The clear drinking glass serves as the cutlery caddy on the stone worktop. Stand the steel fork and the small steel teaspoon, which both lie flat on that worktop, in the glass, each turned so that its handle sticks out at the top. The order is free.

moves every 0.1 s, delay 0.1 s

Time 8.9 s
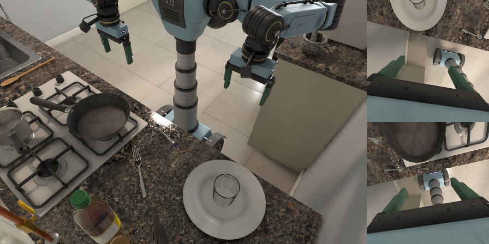C550 R440625433500600499422500562110e397580495 L544621379500600500421500562110e603579423

hold
L500501500
L501503499501497501500
L501507498501493502500
L502512497502489503500e504510501
L501518497503485505500e504516500
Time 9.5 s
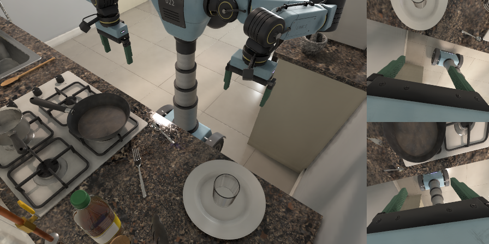C550 R440625433500600499422500562110e397580495 L545622378499600501418499558110e604581423

L499523497504482506500e504522499
L496528497506479506500e503526498
L492532497507477506500e500526496
L486536498509475506500e498530496
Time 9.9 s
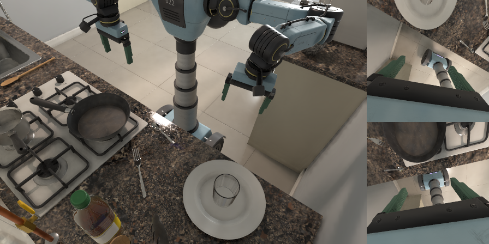C550 R440625433500600499422500562110e397580495 L544632377490599506406488533110e605590423

L480537499510475506500e494533492
L473539501511475505500e490533491
L465538503512476504500e484532488
L459537506512477502500e480531487
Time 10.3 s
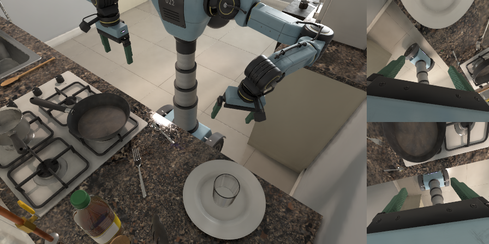C550 R440625433500600499422500562110e397580495 L536648376477596514403478494110e602604420

L454534507511478501500e477525486
L451531510511480500500e474521485
L451525511510482498500e470518484
L451522513509484497500e468515484
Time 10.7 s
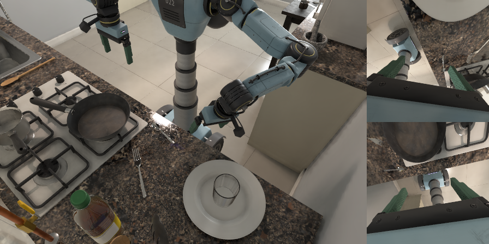C550 R440625433500600499422500562110e397580495 L514665380469592523412482455110e588618411

L453518513508486496500e468510485
L457514512506488496500e468506486
L462511511504489495500e471502488
L468509511502491495500e474500490
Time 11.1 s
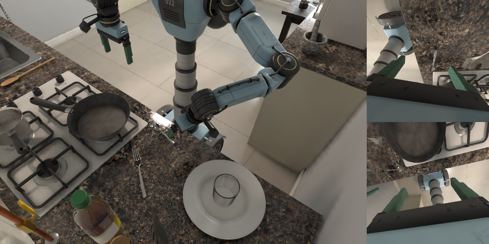C550 R440625433500600499422500562110e397580495 L496672385470591527422492438110e578621406

L474506509501493496500e478499492
L480504506501494497500e483498494
L486503504501496498500e488498496
L492502503500498499500e494498498
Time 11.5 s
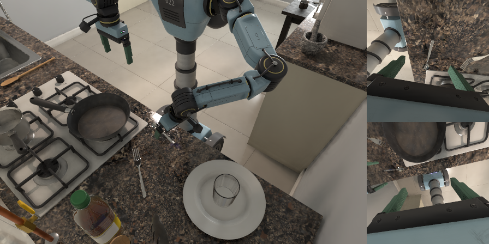C550 R440625433500600499422500562110e397580495 L484675388473592526429499429110e568620403

hold
hold
hold
L502512499500500500460
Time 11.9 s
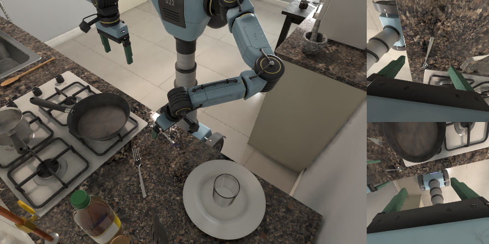C550 R440625433500600499422500562110e397580495 L482675389473593526431500428110e566620402

L503524499500500500460
L502529499500500500460
L501526499500500500460
L501520500500500500460
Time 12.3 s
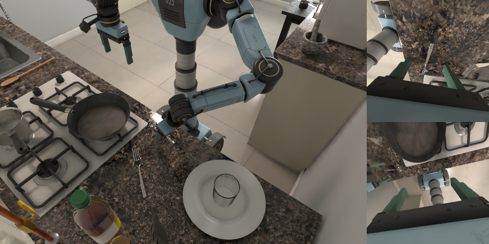C550 R440625433500600499422500562110e397580495 L483683389473593526431500428073e566623403

L500513501500501500472
L500506500
hold
hold
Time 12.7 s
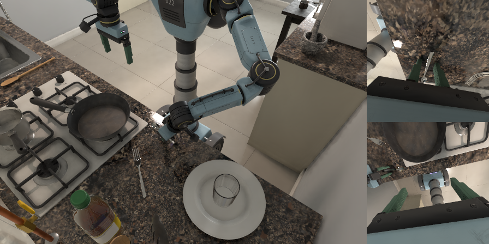C550 R440625433500600499422500562110e397580495 L483689389473593527430500429030e565626404

L500501499500499500469
hold
hold
hold
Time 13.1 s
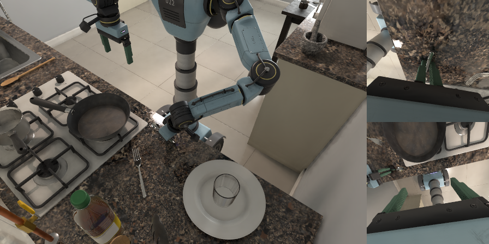C550 R440625433500600499422500562110e397580495 L483689389473593526431500428007e565626404

hold
hold
L500495500
L500488500499501499500
L501478497497501498500
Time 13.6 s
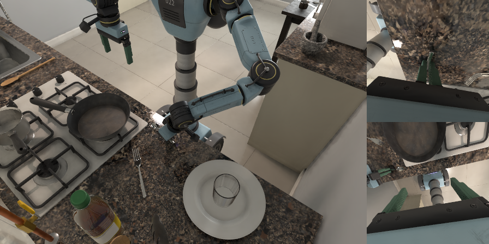C550 R440625433500600499422500562110e397580495 L483689389473593526431500428007e565625404

L503472494495502497500
L507466486493503495500
L512462479491504493500
L517462471489505493500
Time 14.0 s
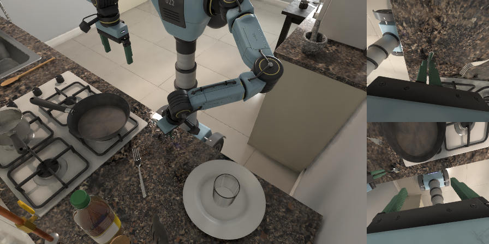C550 R440625433500600499422500562110e397580495 L485677386478596520428498430007e566620402

L521464467488505492500
L523467463487505491500e501479496
L524470462487505491500e502479497
L526472461487505491500
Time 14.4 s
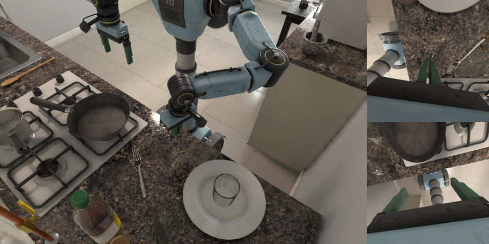C550 R440625433500600499422500562110e397580495 L494661372491600504423495436007e566611400

L527474460486505491500
L527476459486506491500
L527478459485506491500
L527480459485506490500
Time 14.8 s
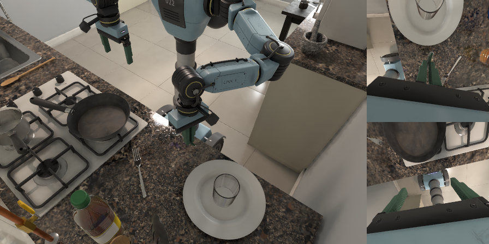C550 R440625433500600499422500562110e397580495 L507649352505598481417494445007e568604400

L527483460485506490500
L526485461485505491500
L525487462485505491500
L525490464486506491500e506495501
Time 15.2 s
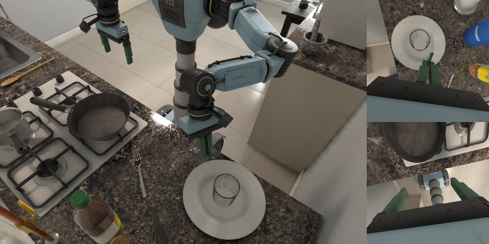C550 R440625433500600499422500562110e397580495 L517642337515591462412495452007e569602400

L523494467487506491500e507496502
L520496472488505493500
L517499477490504494500
L513502482492503495500
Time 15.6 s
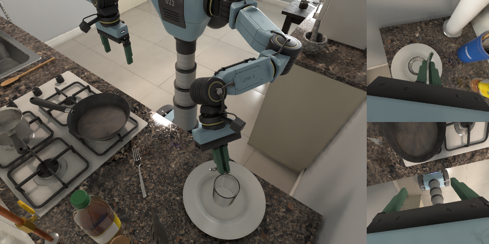C550 R440625433500600499422500562110e397580495 L528639322523580444408498461007e572601401

L509502487494502496500
L504501494
hold
L500500500
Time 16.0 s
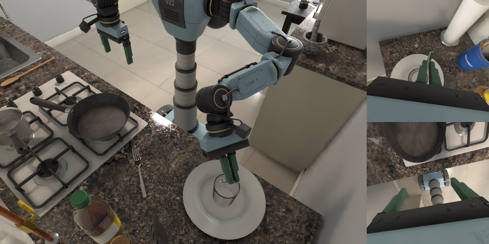C550 R440625433500600499422500562110e397580495 L532639317525573437407500463007e573602401

hold
L500502500
L501509501500500501500
L502517502
L502522502500499501500
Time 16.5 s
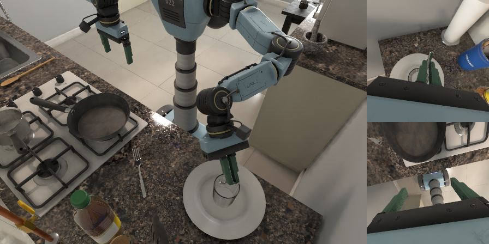C550 R440625433500600499422500562110e397580495 L532643317525573436407500463007e574603402

L501524501
L500525500
L500526501
L500524501
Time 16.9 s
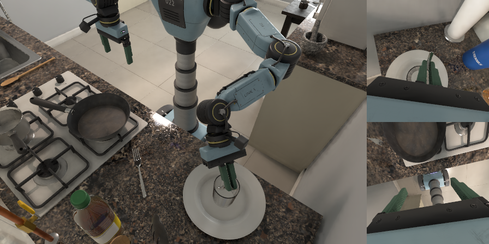C550 R440625433500600499422500562110e397580495 L533652317525573437407499462007e574606402

L500521500
L500517500
L500514501
L500510501e498500499
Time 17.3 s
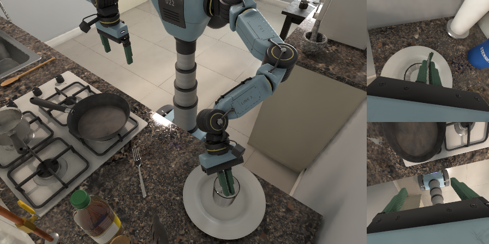C550 R440625433500600499422500562110e397580495 L533661317525573437407499462007e573609402

L500507500500500500519
hold
hold
hold
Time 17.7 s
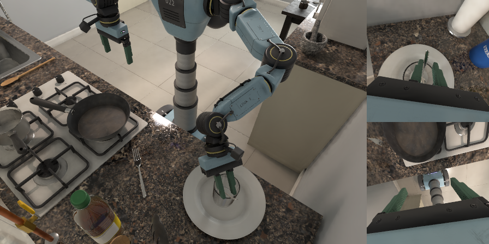C550 R440625433500600499422500562110e397580495 L533664317525573437407499462026e572610402

hold
hold
L499491502
L496481505
L491473509
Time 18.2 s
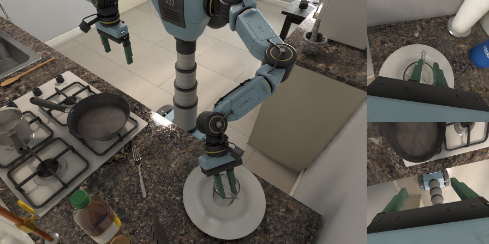C550 R440625433500600499422500562110e397580495 L533662318525573437407499462026e573609402

L485469511501501501503
L474468513503501501500
L465471515505501501500
L457478516506502502500
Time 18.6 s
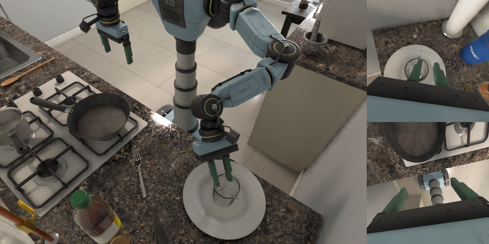C550 R440625433500600499422500562110e397580495 L526650322524575438407499463029e572606401

L454486516506502502500e468491491
L451494515506501501500
L450501514506501501500
L450508513506502502500
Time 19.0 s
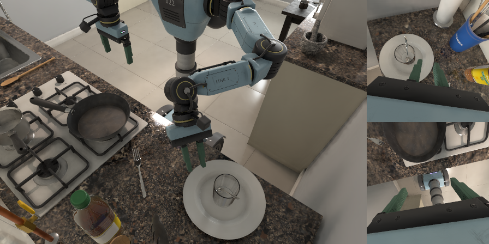C550 R440625433500600499422500562110e397580495 L506643329520581444406500465029e559603398

L451514512505502502500
L453520511505502502500
L455524510505502502500
L458530510505502502500
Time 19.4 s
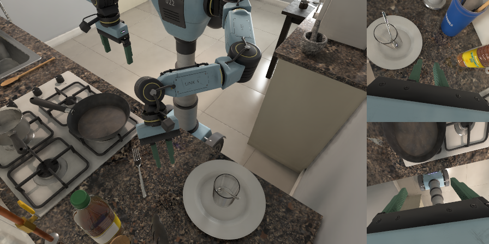C550 R440625433500600499422500562110e397580495 L485648334517586451405500468029e540605397

L462534509505502502500
L469538507506502502500
L475539505505501502500e468511511
L483537504504501501500
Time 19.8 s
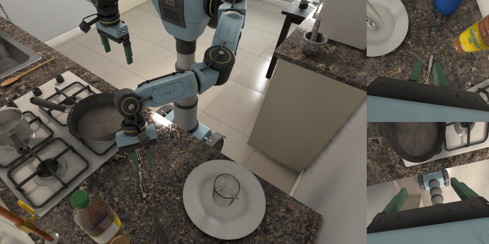C550 R440625433500600499422500562110e397580495 L468663338513590458404500470029e523611401

L489531502502501501500
L495526501501501501500
L498519500
L499510500
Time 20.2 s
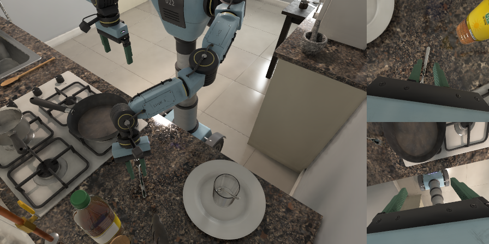C550 R440625433500600499422500562110e397580495 L462677339511592462404500471029e514616405

L500503500
hold
hold
L502508499501500501500
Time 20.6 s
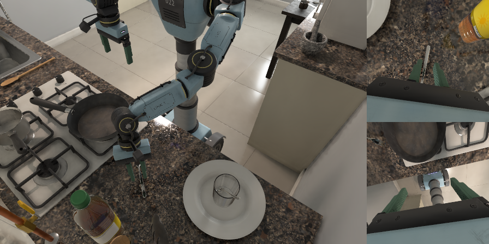C550 R440625433500600499422500562110e397580495 L462680339511592462404500472029e514618406

L503516499501499501500
L502519500
L500517500501499501500
L500513500
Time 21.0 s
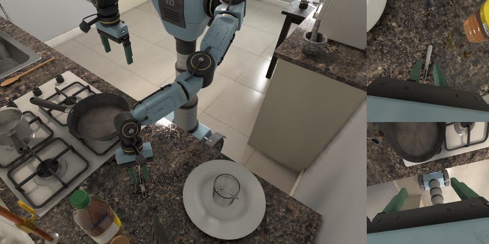C550 R440625433500600499422500562110e397580495 L463686339511592463404499471029e512620407

L500509500500500500500
L500504500
hold
hold
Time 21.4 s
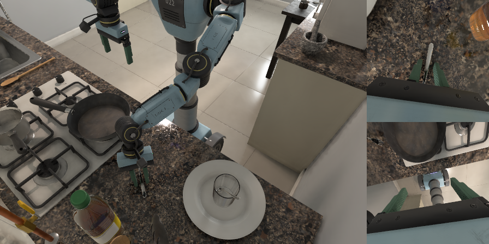C550 R440625433500600499422500562110e397580495 L463690339510593464405499470029e510622409

L500500500500500500471
hold
hold
hold
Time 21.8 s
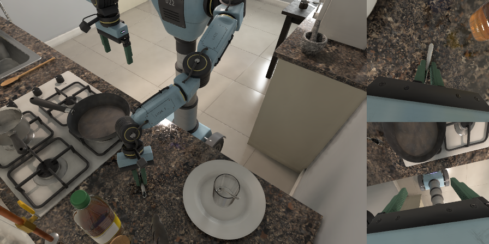C550 R440625433500600499422500562110e397580495 L463690339510593464405499470009e510622409

hold
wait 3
L500494500
L501487500499500500500
L502478498497501499500
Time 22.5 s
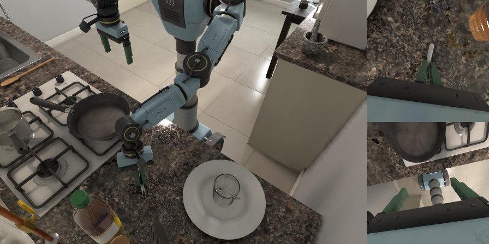C550 R440625433500600499422500562110e397580495 L463689339510593464405499470008e511621408

L505471495493501499500
L511463491490502498500
L520458487488502498500e537483484
L527458484486503498500e542481485
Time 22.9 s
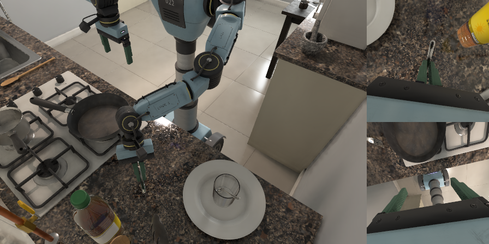C550 R440625433500600499422500562110e397580495 L466676337511588454404498472000e521618403

L524469487488502498500
L512486494
hold
hold
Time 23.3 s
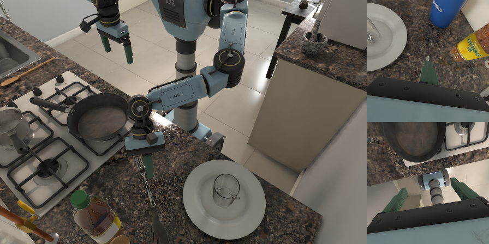C550 R440625433500600499422500562110e397580495 L475663332512580441403496475000e533612399

R500501500 L500501500
R501506500e500507500 L501506500e501507500
R500515500e500515500 L500515500e501515500
R499522500e500521500 L500523500e500522500
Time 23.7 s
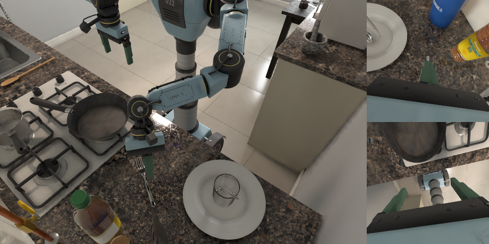C550 R440626433500600499422500562110e397581495 L475664332512580441403496475000e533613399

R500526500e499524500 L499526500e500524500
R500527500e499525500 L500527500e500525501
R500524500e500523500 L500524500e500523500
R500521500e500521500 L500521500e501521500
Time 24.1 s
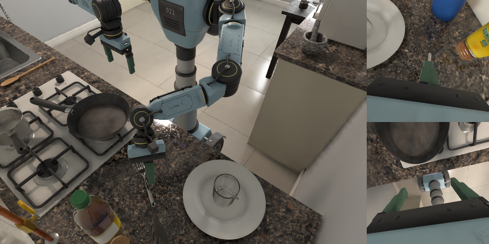C550 R440637433500600499422500562110e397592495 L475676332512580441403496475000e533623399

R500517500e501519500 L500517500e501519499
R500510500e501514500 L500510500e501514499
hold
hold
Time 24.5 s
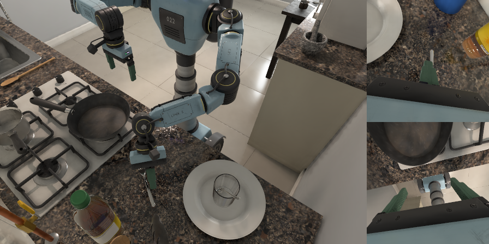C550 R440645433500600499422500562110e397600495 L474683332512580441403496475000e533631399

hold
hold
hold
L497500501503499501533
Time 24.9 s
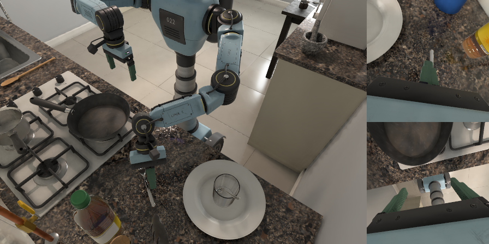C550 R440645433500600499422500562110e397600495 L474683332512580441403496475000e533631399

L494500501507497502500
L491500501510495502500
L491502502512495502500
L492505502513495502500
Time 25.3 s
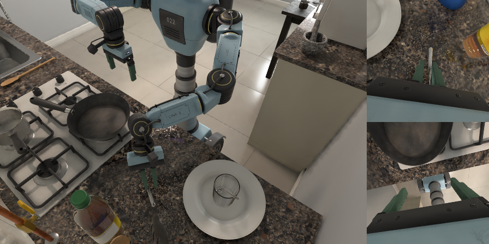C550 R440645433500600499422500562110e397600495 L472683332512585449404496471026e528631399

L495508501512495502500
L496511501508496502500
L498513501505498501500
L499513500
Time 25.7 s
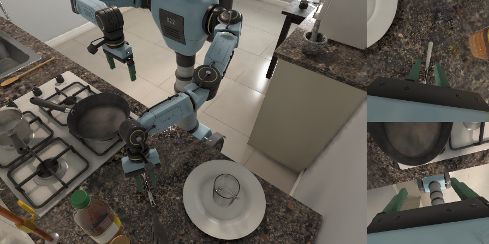C550 R440645433500600499422500562110e397600495 L469686333512593465407499464033e517630403

L500510500
L500506500
hold
hold
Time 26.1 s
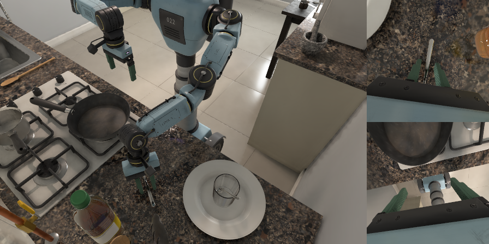C550 R440645433500600499422500562110e397600495 L469690333512594467407499464033e514632404

L500503500500500500467
hold
hold
hold
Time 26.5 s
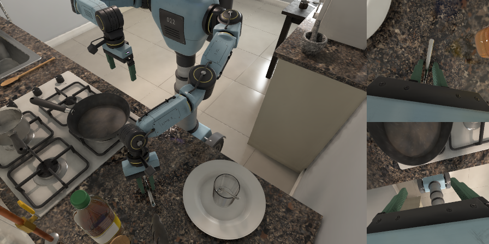C550 R440645433500600499422500562110e397600495 L469690333512594467407499464017e514632404

hold
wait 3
L500497499
L500490499
L501478497496500500500
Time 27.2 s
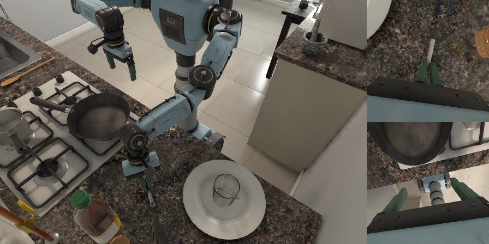C550 R440645433500600499422500562110e397600495 L469690333512594467407499464008e514632404

L504470496493501499500
L512463493490502498500
L519459489488503497500e534483488
L525459487486503497500
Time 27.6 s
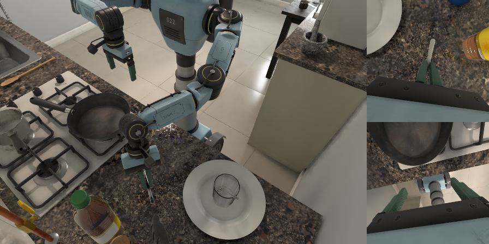C550 R440645433500600499422500562110e397600495 L473675330513588455406497466008e527626399

L530459486484503496500
L534462485483504496500
L536465485483504496500
L538468486483504496500
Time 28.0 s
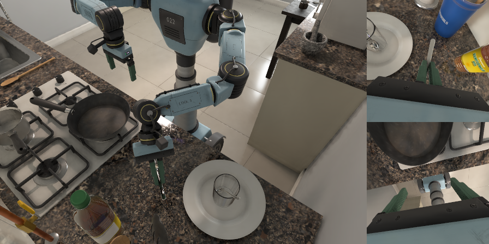C550 R440645433500600499422500562110e397600495 L484660325515576437404495471008e540622397

L537470487484504496500
L537473488483504497500e542492504
L536475489483504497500e540494507
L537477491483504496500
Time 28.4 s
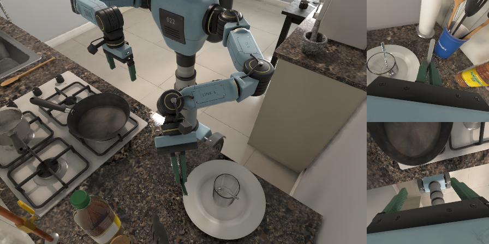C550 R440645433500600499422500562110e397600495 L501647320515557419403494478008e559619397

L537481492483503496500
L538483492483503496500
L537484494483504496500
L536488496484504496500
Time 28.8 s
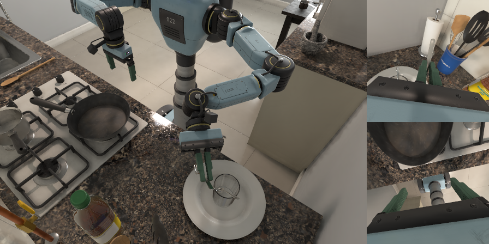C550 R440645433500600499422500562110e397600495 L517637316513533407401496485008e576619402

L534492497485504497500
L530494497486503498500
L525497498488502498500
L518500499491502498500
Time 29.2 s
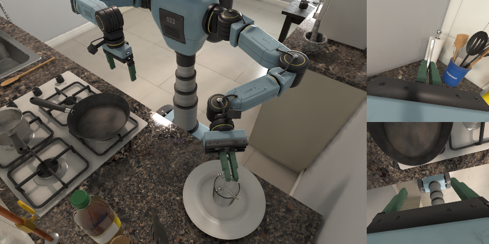C550 R440645433500600499422500562110e397600495 L532633315508510401400498491008e589620409

L513501499494502498500
L507501500
L503500500499500500500
L500500500
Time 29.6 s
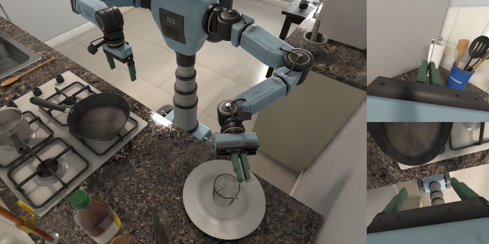C550 R440645433500600499422500562110e397600495 L538633314506500400400500494008e594621412

hold
L500501500
L500506500501499500500
L499513499501498501500
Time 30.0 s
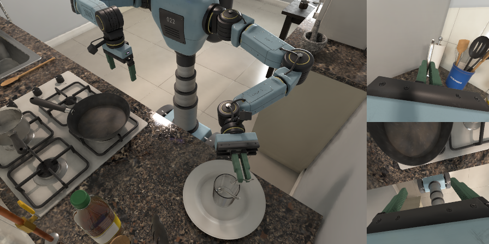C550 R440645433500600499422500562110e397600495 L538633314507500400400500493008e594621412

L499519499
L500523500
L501525500
L500526500
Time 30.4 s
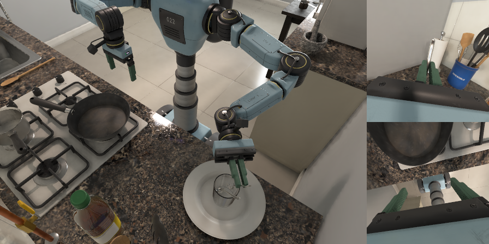C550 R440645433500600499422500562110e397600495 L538642314508501400400499492008e592623411

L499524500e495503497
L500521501
L500516501
L500515500
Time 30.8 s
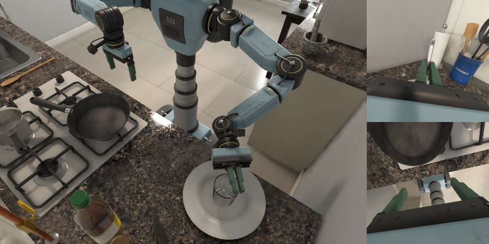C550 R440645433500600499422500562110e397600495 L538652314508501400400499492008e590625410

L500511500
L500507500500500500518
L500503500
hold
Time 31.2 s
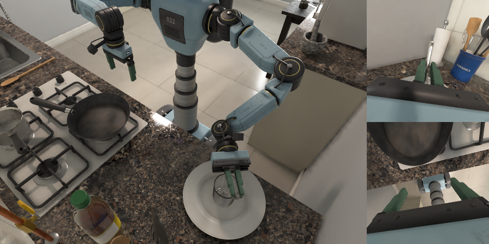C550 R440645433500600499422500562110e397600495 L538656314508501400400499492020e589627409

hold
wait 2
L500491502500500500503
L501480504500500500515
L503468504
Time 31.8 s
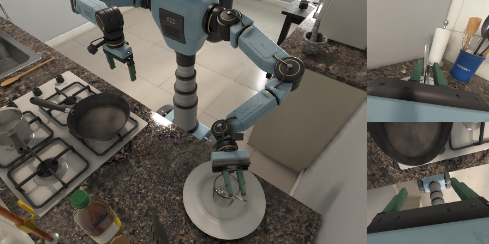C550 R440645433500600499422500562110e397600495 L538655314508501400400499492029e589626409

L504461502500500500512
L509458495
L514459487500500500512
L518469482
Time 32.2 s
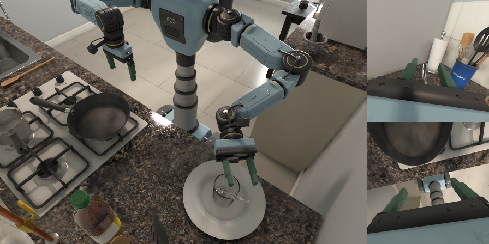C550 R440645433500600499422500562110e397600495 L540639315508501400400499492053e594622412

L519480479500500500511
L516489481
L513496486
L507499493
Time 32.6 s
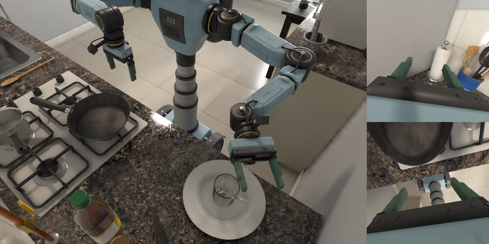C550 R440645433500600499422500562110e397600495 L548629306508501400400499492076e596620413

hold
L500500500
hold
hold
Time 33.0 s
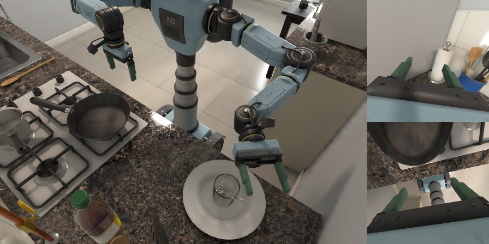C550 R440645433500600499422500562110e397600495 L550629305508501400400499492076e596620413

L500500500
hold
hold
hold
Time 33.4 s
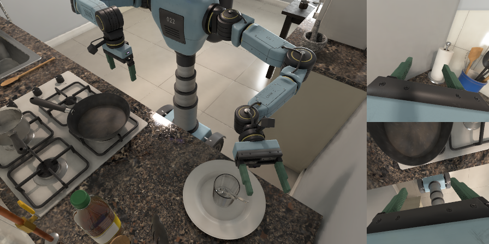C550 R440645433500600499422500562110e397600495 L550629305508501400400499492076e596620413

hold
hold
hold
hold
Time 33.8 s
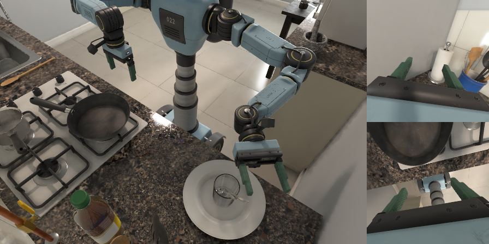C550 R440645433500600499422500562110e397600495 L550629305508501400400499492076e596620413

done
